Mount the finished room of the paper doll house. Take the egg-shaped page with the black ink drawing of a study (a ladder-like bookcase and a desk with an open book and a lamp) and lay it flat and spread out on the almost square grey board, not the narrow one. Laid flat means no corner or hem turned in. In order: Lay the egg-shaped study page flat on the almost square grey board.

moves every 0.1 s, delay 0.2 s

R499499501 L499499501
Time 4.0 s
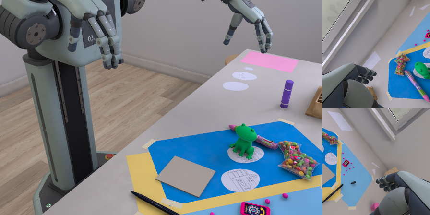C531 R470543368500600499583500444081t513490603i518589604m503590605r489590602e440487444 L550565440500600500417500555081t513510603i518411604m503411605r489410602e495490511

hold
Ri501500500r500491501
Rm501500500r500464495
Ri502500500m502500500r502446473
Rr502457456
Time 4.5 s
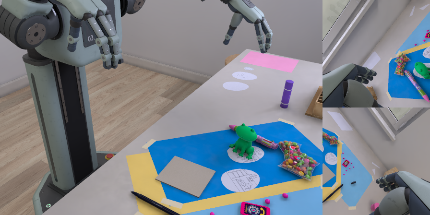C531 R470543368500600500583500444081t513490603i518589604m503590605r489588602e440487444 L550565439500600500417500555081t513510603i518411604m503411605r489410602e495490511

Rr502481461
Rr501497479
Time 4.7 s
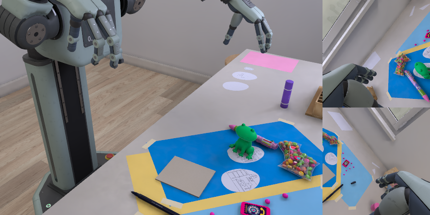C531 R470543368500600500583500444081t513490603i519589604m504590605r489553596e440487444 L550565440500600500417500555081t513510603i518411604m503411605r489410602e495490511

hold
Ri500499501r500500497
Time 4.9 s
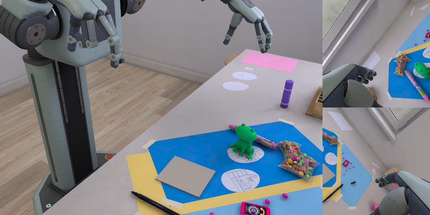C531 R470543368500600500583500444081t513490603i520589604m505590605r491534563e440487444 L550565440500600500417500555081t513510603i518411604m503411605r489410602e495490511

R507504503500497500500t500503501i500494501m500496500
R517512505500492500500t500505501i500493501m500495500
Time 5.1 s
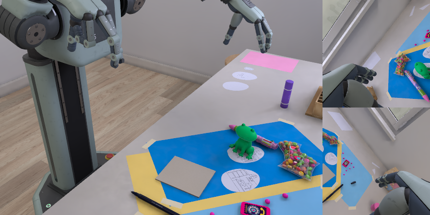C531 R470543368500600500583500444081t513489603i520589604m505590605r492534558e440487444 L550565440500600500417500555081t513510603i518411604m503411605r489410602e495490511

R527520506500489500500i500496500m500495500 L500500501
R535525507500487500500t500504501i500501499m500495500
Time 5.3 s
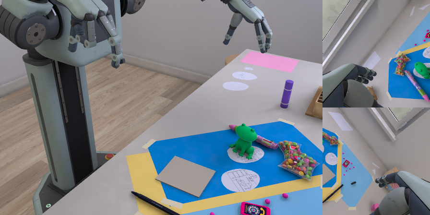C531 R471544369500600500584500446081t513490603i520586605m505589605r492534556e441488444 L550565440500600500417500555081t513510603i518411604m503411605r489410602e495490511

R540527508500487499500t500504500i500503498m500496500
R540528509500486499500i500504498
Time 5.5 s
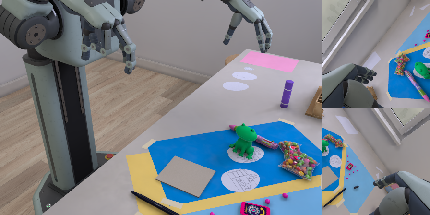C531 R475547369500600500587500451077t513493604i520580607m505586605r492534556e443489442 L550565440500600500417500555081t513510603i518411604m503411605r489410602e495490511

R539528510500485500500i501504498
R539528509500485500500i501504498
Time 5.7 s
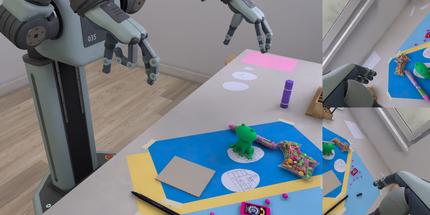C531 R484553371500600500592500460073t513495605i519579607m505583605r491534555e447491439 L550565439500600500417500555081t513510603i518411604m503411605r489410602e495490511

R540529509500485499500t500503500i501506498m500498500
R540529509500485499500t500508501i500504499m500496500r500500498
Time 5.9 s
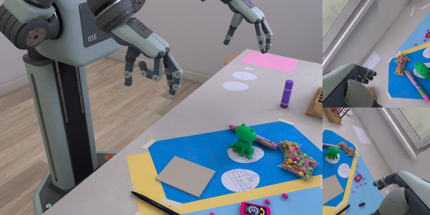C531 R495561373500600500596500473070t513498604i519579607m505581605r491534555e451494436 L550565440500600500417500555081t513510603i518411604m503411605r489410602e495490511

R540528509500485499500t500499500i500504498m501500500r501500500
R540528509500484499500i500502499m500501500r500500501
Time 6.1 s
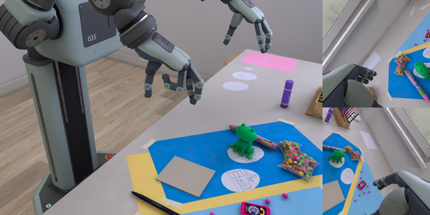C531 R504567375500600500599500485069t513498604i520580607m505581605r491534555e455498432 L550565440500600500417500555081t513510603i518411604m503411605r489410602e495490511

R539528509500485499500i500502499m500502500r500500501
R539528508500485499500
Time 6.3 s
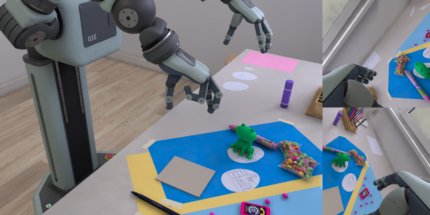C531 R513574377500600500600500496065t513502605i520581607m505579605r492534554e459503428 L550565440500600500417500555081t513510603i518411604m503411605r489410602e495490511

R539530508500486500500i500503498
R536532508500487500500i500503498
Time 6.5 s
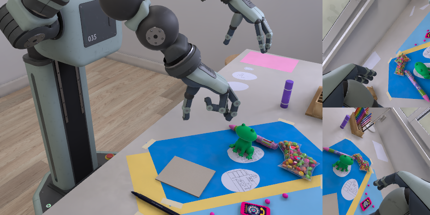C531 R522580379500600500600500508069t513498605i520580607m505580605r492534556e462509423 L550565440500600500417500555081t513510603i518411604m503411605r489410602e495490511

R531536507500487499500t500504500i500506498m500498500
R525540505500488499500t500509501i500504499m500496500r500500498
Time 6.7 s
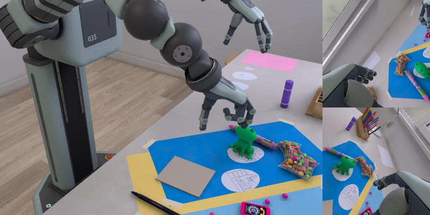C531 R529585380500600500599500517069t513498604i519579607m505581605r492534556e466517417 L550565440500600500417500555081t513510603i518411604m503411605r489410602e495490511

R516540504500492499500t500513501i500501500m500494500
R507534503499497499500t500496500i501500499m500502500r500500501
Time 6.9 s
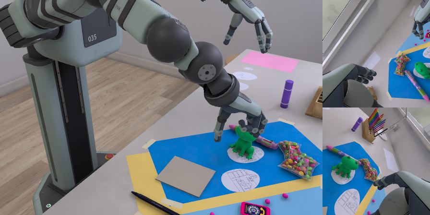C531 R537593381500600501596500527069t513498604i519579607m505581605r492534556e468527411 L550565440500600500417500555081t513510603i518411604m503411605r489410602e495490511

R503522503499499499500i501500498r500500501
hold
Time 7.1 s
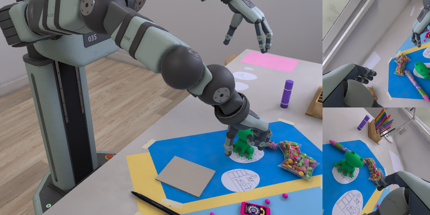C531 R542602382500600501594500535063t513503605i519581607m505578605r492534555e469538406 L550565440500600500417500555081t513510603i518411604m503411605r489410602e495490511

Ri500501498
R498499501
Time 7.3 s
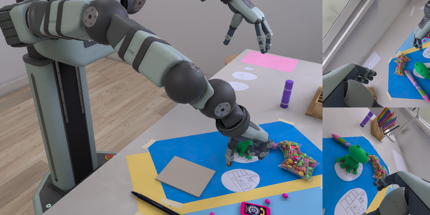C531 R544610382500600500593500536066t513501605i520580607m505579605r492534555e469542406 L550565439500600500417500555081t513510603i518411604m503411605r489410602e494490511

hold
R499506501
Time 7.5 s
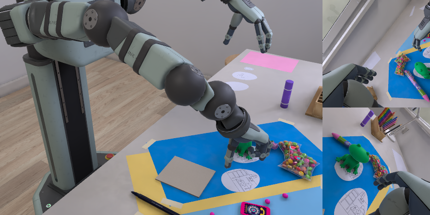C531 R544610382501600500593499536070t513498605i520580605m505581605r492534555e469542406 L550565440500600500417500555081t513510603i518411604m503411605r489410602e494490511

R500517500
R500523498
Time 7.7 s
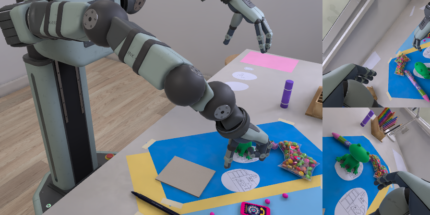C531 R544610382501600500593499536070t513498605i520580605m505581605r492534555e469542406 L550565440500600500417500555081t513510603i518411604m503411605r489410602e495490511

R499522498
R499517500
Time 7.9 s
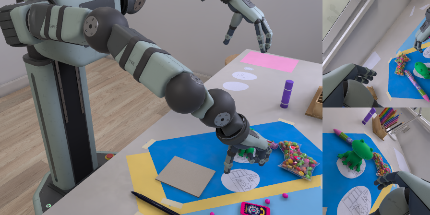C531 R544615382500600500593500536070t513498605i520581605m505581605r492534555e469545405 L550565440500600500417500555081t513510603i518411604m503411605r489410602e495490511

R499513501
R498508502
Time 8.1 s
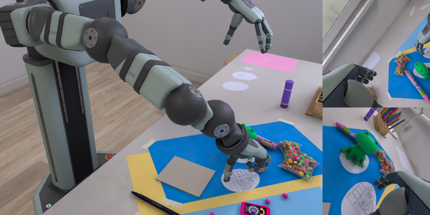C531 R544620381500600500593499536070t513498605i520581605m505581605r492534555e469550404 L550565439500600500417500555081t513510603i518411604m503411605r489410602e495490511

R498504502
R498504502
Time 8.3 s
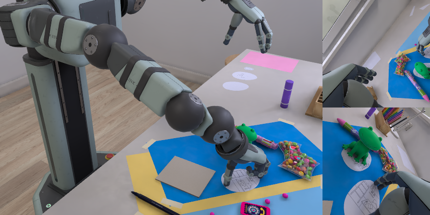C531 R544622381501600500593499536070t513498605i520581605m505581605r492534555e469553403 L550565439500600500417500555081t513510603i518411604m503411605r489410602e495490511

hold
R498503501t500501500
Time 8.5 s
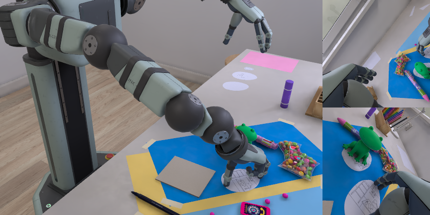C531 R544623381501600500593499536071t512497605i520581605m505580605r492534555e469553403 L550565440500600500417500555081t513510603i518411604m503411605r489410602e495490511

hold
R497503502
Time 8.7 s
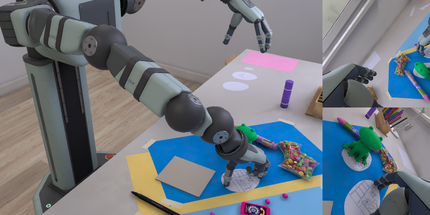C531 R544623381501600500593499536071t513497605i520581605m505580605r492534555e469554403 L550565440500600500417500555081t513510603i518411604m503411605r489410602e495490511

Rm500501501
hold
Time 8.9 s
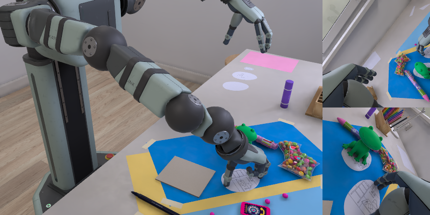C531 R544623381501600500593499536071t513497604i520581605m506580605r492534555e468554403 L550565440500600500417500555081t513510603i518411604m503411605r489410602e495490511

Rm500501501
Rt500502500
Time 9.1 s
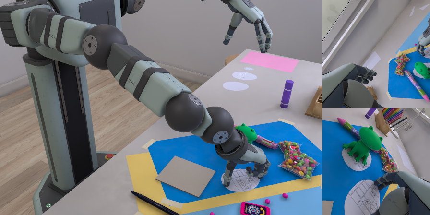C531 R544622381501600500593499536071t513497604i520581605m505580605r492534555e469553403 L550565440500600500417500555081t513510603i518411604m503411605r489410602e495490511

hold
Ri500499500m500501500
Rt500504500i500495500m500497500
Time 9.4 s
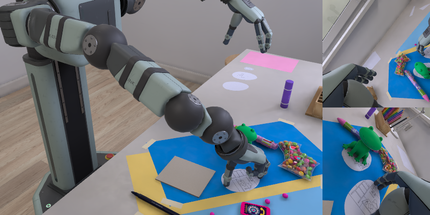C531 R544622381501600500593499536070t513497604i520581605m505581605r492534555e469553403 L550565440500600500417500555081t513510603i518411604m503411605r489410602e495490511

Rt500506500i500494500m500493500
Ri500494500m500495500
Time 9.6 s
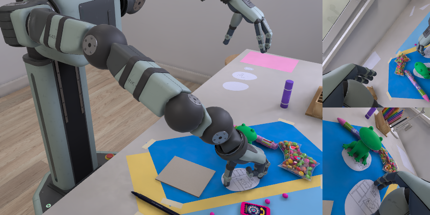C531 R544623381501600500593499536070t513498604i520580605m505581605r492534555e469553403 L550565440500600500417500555081t513510603i518411604m503411605r489410602e495490511

Rt500507500i500494500m500495500
R497503501501500500500t500507500m500495500
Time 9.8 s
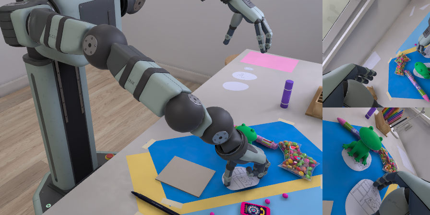C531 R544623381501600500593499536065t512500604i520575605m505579605r492534555e469553403 L550565440500600500417500555081t513510603i518411604m503411605r489410602e495490511

Rt500507500m500495500
R498503502m500495500
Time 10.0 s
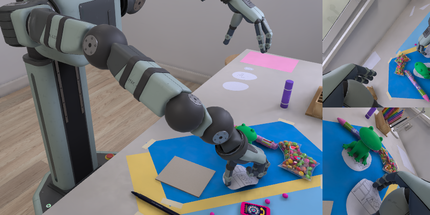C531 R544623381501600500593499536061t512501604i520572605m505577605r492534555e469553403 L550565440500600500417500555081t513510603i518411604m503411605r489410602e495490511

Rt500507501i500497500m500498500
Rt500511500i500495500m500497500r500500498
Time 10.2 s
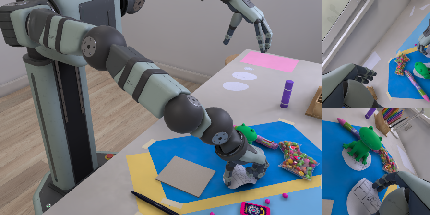C531 R544623381501600500593499536057t513503604i520571605m505574605r492534555e468554403 L550565440500600500417500555081t513510603i518411604m503411605r489410602e495490511

hold
Rr500500497
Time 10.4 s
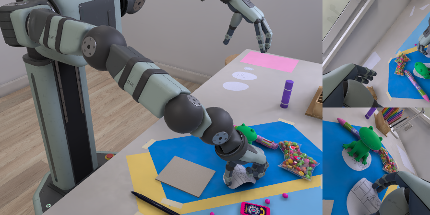C531 R544622381501600500593499536055t513503604i520569605m505573605r492534555e468554403 L550565440500600500417500555081t513510603i518411604m503411605r489410602e495490511

Rt501508500i500497500m500498500
Rm500498500r500500498
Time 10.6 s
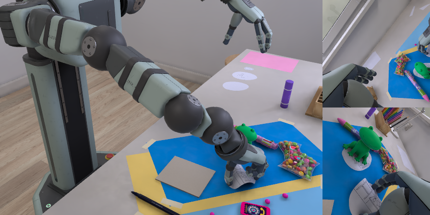C531 R544622381501600500593499536048t512508604i520566605m505571605r492534553e468554403 L550565440500600500417500555081t513510603i518411604m503411605r489410602e495490511

Rt500505500r500501498
Rt500504500r500501499
R499502502t500506500i500499500m500499500
R499501502
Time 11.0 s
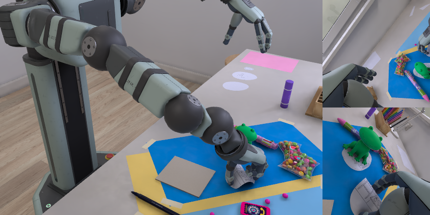C531 R544622381501600500593499536045t512509604i520564605m505569605r492534551e468554403 L550565440500600500417500555081t513510603i518411604m503411605r489410602e495490511

R499499502i500499500m500499500
R498498503i500499500m500499500
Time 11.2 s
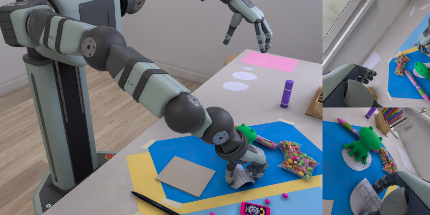C531 R544622381501600500593499536044t513510604i520564605m505569605r492535551e468554403 L550565440500600500417500555081t513510603i518411604m503411605r489410602e495490511

R498496503t500502500r500500501
R499495502i500499500m500499500
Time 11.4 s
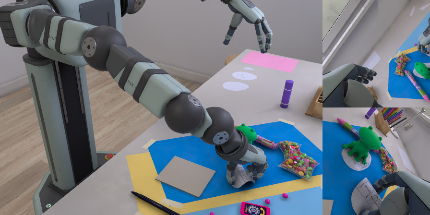C531 R544622381501600501593499536041t513512604i520564605m505568605r492535551e468554403 L550565440500600500417500555081t513510603i518411604m503411605r489410602e495490511

R499493502i500499500r500499502
R498493502
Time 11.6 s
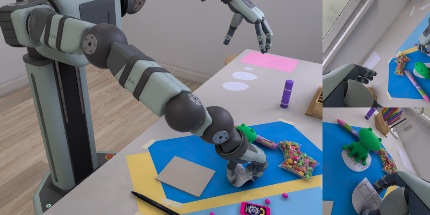C531 R544622381501600501593499536039t513514604i520563605m505568605r492535551e469553403 L550565440500600500417500555081t513510603i518411604m503411605r489410602e495490511

R498492502
R498492501r500500501
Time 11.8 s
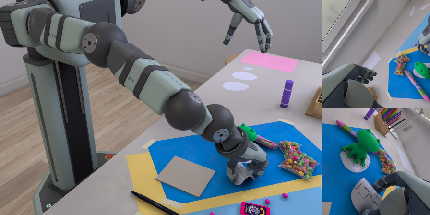C531 R544621381501600501593499536039t513514604i520563605m505567605r492535552e469552403 L550565440500600500417500555081t513510603i518411604m503411605r489410602e495490511

R499494501r500500501
R498497502
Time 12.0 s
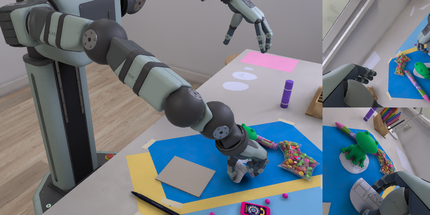C531 R544619381501600501593499536038t513514604i520563605m505567605r492534553e469551403 L550565440500600500417500555081t513510603i518411604m503411605r489410602e495490511

R498499502r500500501
hold
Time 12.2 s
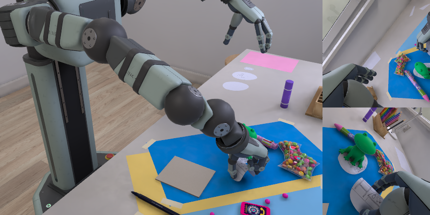C531 R544618381501600501593498536038t513514604i520563605m505567605r492534553e469550403 L550565440500600500417500555081t513510603i518411604m503411605r489410602e495490511

hold
R496500503500504500500
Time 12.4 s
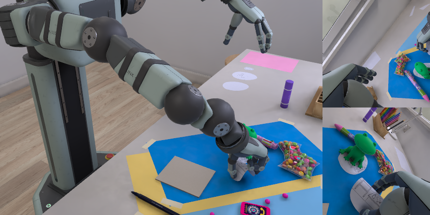C531 R544618381501600501593498536038t513514604i520563605m505567605r492534554e469549403 L550565440500600500417500555081t513510603i518411604m503411605r489410602e494490511

R491500504500510501500
R485498505499514501500
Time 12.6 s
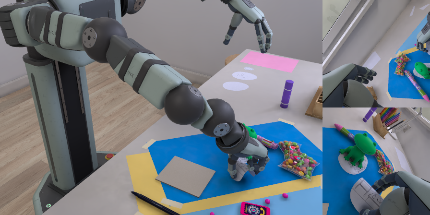C531 R544618381501600501593498536038t513514604i520563605m505567605r492534554e469550403 L550565440500600500417500555081t513510603i518411604m503411605r489410602e495490511

R479498505499515500500
R475498504500516500500
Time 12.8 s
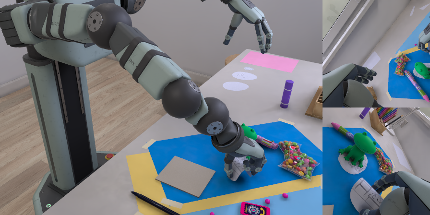C531 R543618382501600501596499530038t513514604i520563605m505567605r492534554e471544408 L550565439500600500417500555081t513510603i518411604m503411605r489410602e494490511

R472499504500518500500
R471500504500519501500e499474521
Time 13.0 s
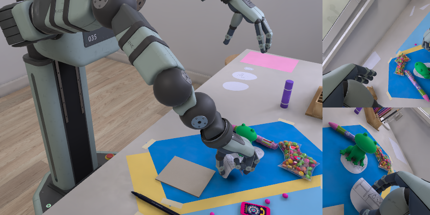C531 R538618382501600500598499518038t513514604i520563605m505567605r492534554e473536414 L550565440500600500417500555081t513510603i518411604m503411605r489410602e494490511

R471500505500518501500e494474513
R471500506500518501500e491475509
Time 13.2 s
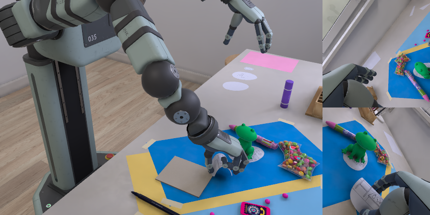C531 R533618383502600500600498505038t513514604i520563605m505567605r492534554e474530420 L550565440500600500417500555081t513510603i518411604m503411605r489410602e495490511

R471500506500517501500e491478508
R473499505500517501500e491481507
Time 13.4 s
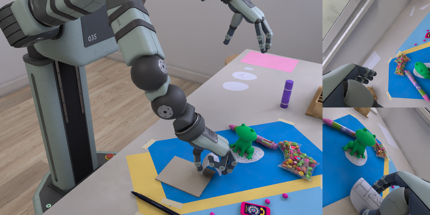C531 R525618384501600500599499487038t513514604i520563605m505567605r492534554e472524423 L550565440500600500417500555081t513510603i518411604m503411605r489410602e495490511

R475499505500517501500e491483505
R479500504500515501500e492487503
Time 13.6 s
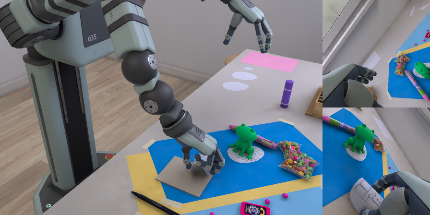C531 R520618385501600500598499478038t513514604i520563605m505567605r492534554e470518425 L550565440500600500417500555081t513510603i518411604m503411605r489410602e495490511

R484499503500514501500e493490501
R490499502500510500500e495493500
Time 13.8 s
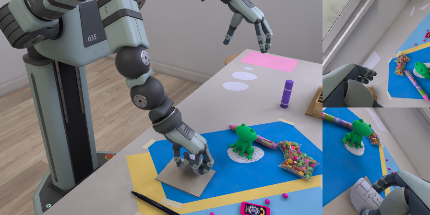C531 R515618386500600500594500465038t513514604i520563605m505567605r492534554e468514427 L550565440500600500417500555081t513510603i518411604m503411605r489410602e495490511

Re499498499
R499500500499501500500
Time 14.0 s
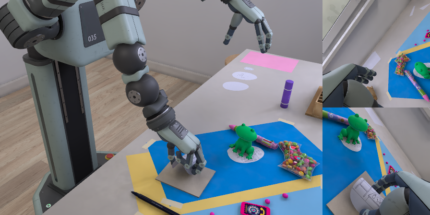C531 R511618386500600500589500455038t513514604i520563605m505567605r492534554e466511427 L550565440500600500417500555081t513510603i518411604m503411605r489410602e495490511

R500500501
hold
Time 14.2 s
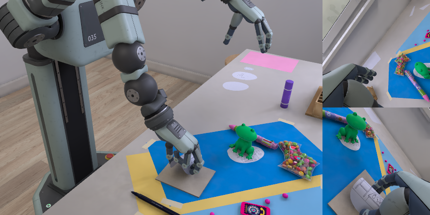C531 R510618387500600500588500452038t513514604i520563605m505567605r492534554e466511427 L550565440500600500417500555081t513510603i518411604m503411605r489410602e495490511

hold
hold
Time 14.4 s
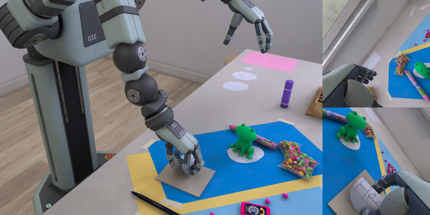C531 R510618387500600499587500451038t513514604i520563605m505567605r492534554e466511427 L550565440500600500417500555081t513510603i518411604m503411605r489410602e495490511

hold
R499498501
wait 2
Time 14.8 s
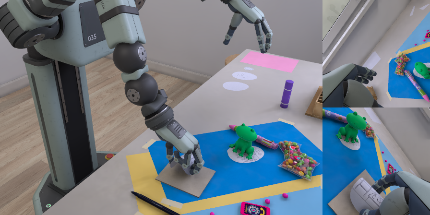C531 R510618387500600499587500452038t513514604i520563605m505567605r492534554e466511427 L550565440500600500417500555081t513510603i518411604m503411605r489410602e495490511

R500500501
R501501499501500500500e498502493
R502503496e497503487
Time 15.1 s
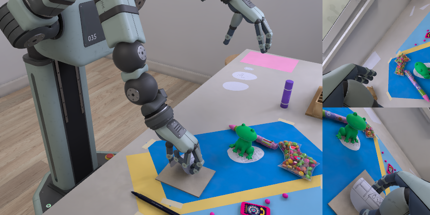C531 R510617387500600499587499452038t513514604i520563605m505567605r492534554e466510428 L550565440500600500417500555081t513510603i518411604m503411605r489410602e495490511

R502505495e498505486
R502507496e499506487
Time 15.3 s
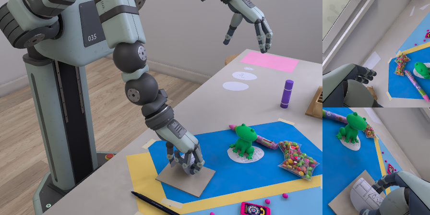C531 R510618387500600500587500452038t513514604i520563605m505567605r492534554e465511427 L550565440500600500417500555081t513510603i518411604m503411605r489410602e495490511

R501506498
R500503499
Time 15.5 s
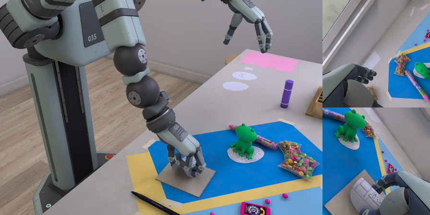C531 R511619385500600500587500452038t513514604i520563605m505567605r492534554e465511424 L550565440500600500417500555081t513510603i518411604m503411605r489410602e495490511

hold
R499500501
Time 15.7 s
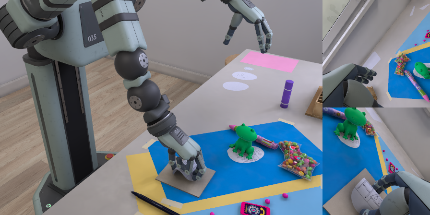C531 R511620385500600500587500451038t513514604i520563605m505567605r492534554e465512422 L550565439500600500417500555081t513510603i518411604m503411605r489410602e495490511

hold
hold
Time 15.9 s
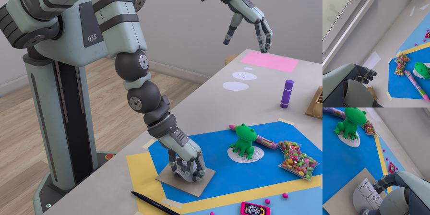C531 R511621384500600500587500452038t513514604i520563605m505567605r492534554e465513421 L550565440500600500417500555081t513510603i518411604m503411605r489410602e495490511

Rt500499500
Rt500496501i500504501m500503501r500500501
Rt500489501i500512501m500509501
Rt500486500i500517500m500512500
Rt500489499m500510499
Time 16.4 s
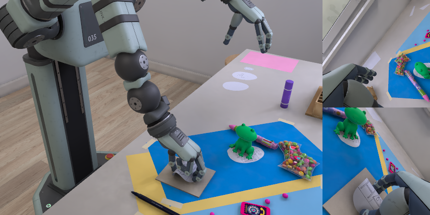C531 R511621384500600500587500452039t512514604i520563605m505567605r492534554e465513421 L550565440500600500417500555081t513510603i518411604m503411605r489410602e495490511

hold
Rt500497500m500502500
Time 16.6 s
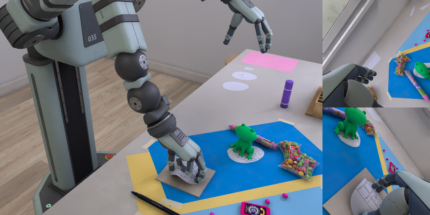C531 R511621384500600500587500452052t512507605i520570606m505573606r492534555e465513421 L550565440500600500417500555081t513510603i518411604m503411605r489410602e495490511

hold
R500498501
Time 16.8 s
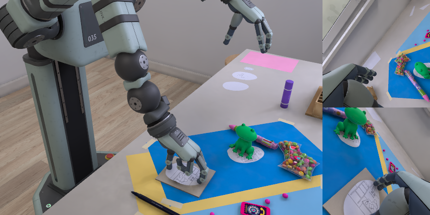C531 R511621384500600500587500452067t512500604i520579606m505579605r492534555e465513421 L550565440500600500417500555081t513510603i518411604m503411605r489410602e495490511

R500493501
R499486501
R497476502
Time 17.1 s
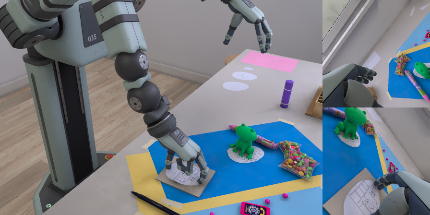C531 R511621384500600500587500452070t512498605i520580605m505581605r492534555e465513422 L550565440500600500417500555081t513510603i518411604m503411605r489410602e495490511

R493468504
R485463509
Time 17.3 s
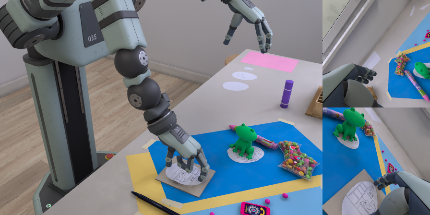C531 R511618385500600500587500451070t512498605i520580605m505580605r492534555e464511422 L550565440500600500417500555081t513510603i518411604m503411605r489410602e495490511

R478462513
R478466513
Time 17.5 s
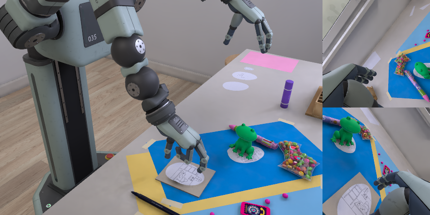C531 R511613385500600500587500451070t512498605i520580605m505580605r492534555e460506425 L550565439500600500417500555081t513510603i518411604m503411605r489410602e495490511

R481474511
R490486506
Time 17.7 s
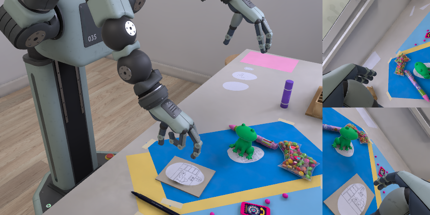C531 R506603388500600500587500451070t512498605i520580605m505580605r492534555e455499429 L550565440500600500417500555081t513510603i518411604m503411605r489410602e495490511

R497495502
hold
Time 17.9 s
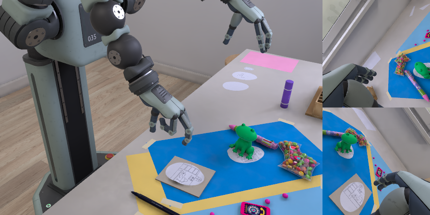C531 R502598390501600500587500451070t512498605i520580605m505580605r492534555e450494433 L550565440500600500417500555081t513510603i518411604m503411605r489410602e495490511

hold
hold
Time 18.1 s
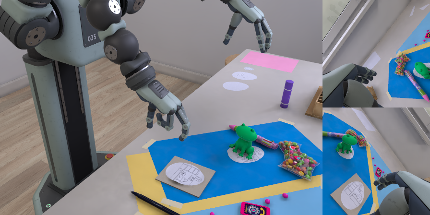C531 R501596391500600500587500451070t512498605i520580605m505580605r492534555e449493433 L550565440500600500417500555081t513510603i518411604m503411605r489410602e495490511

hold
hold
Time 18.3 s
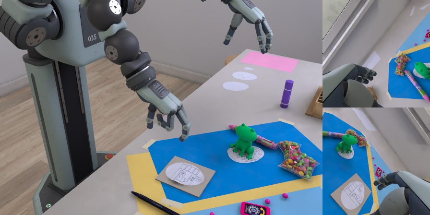C531 R501596391500600500587500451070t512498605i520580605m505580605r492534555e449493433 L550565439500600500417500555081t513510603i518411604m503411605r489410602e495490511

hold
hold
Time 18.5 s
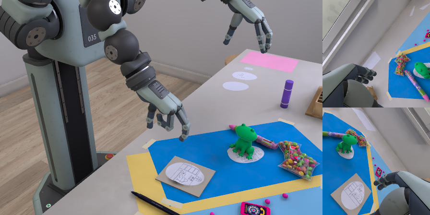C531 R501596391500600500587500451070t512498605i520580605m505580605r492534555e449493433 L550565440500600500417500555081t513510603i518411604m503411605r489410602e495490511

hold
hold
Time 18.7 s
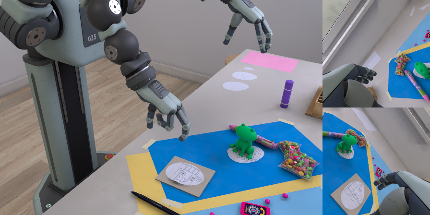C531 R501596391500600500587500451070t512498605i520580605m505580605r492534555e449493433 L550565440500600500417500555081t513510603i518411604m503411605r489410602e495490511

hold
hold
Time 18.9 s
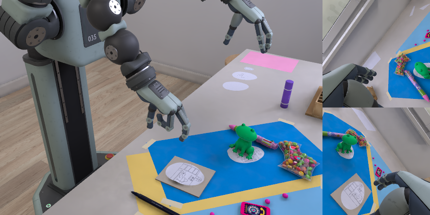C531 R501596391500600500587500451070t512498605i520580605m505580605r492534555e449493433 L550565440500600500417500555081t513510603i518411604m503411605r489410602e495490511

hold
hold
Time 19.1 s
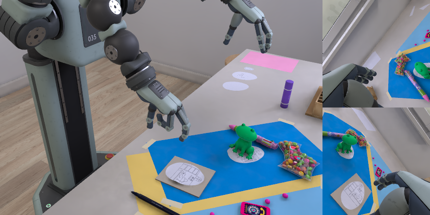C531 R501596391500600500587500451070t512498605i520580605m505580605r492534555e449493433 L550565440500600500417500555081t513510603i518411604m503411605r489410602e495490511

done
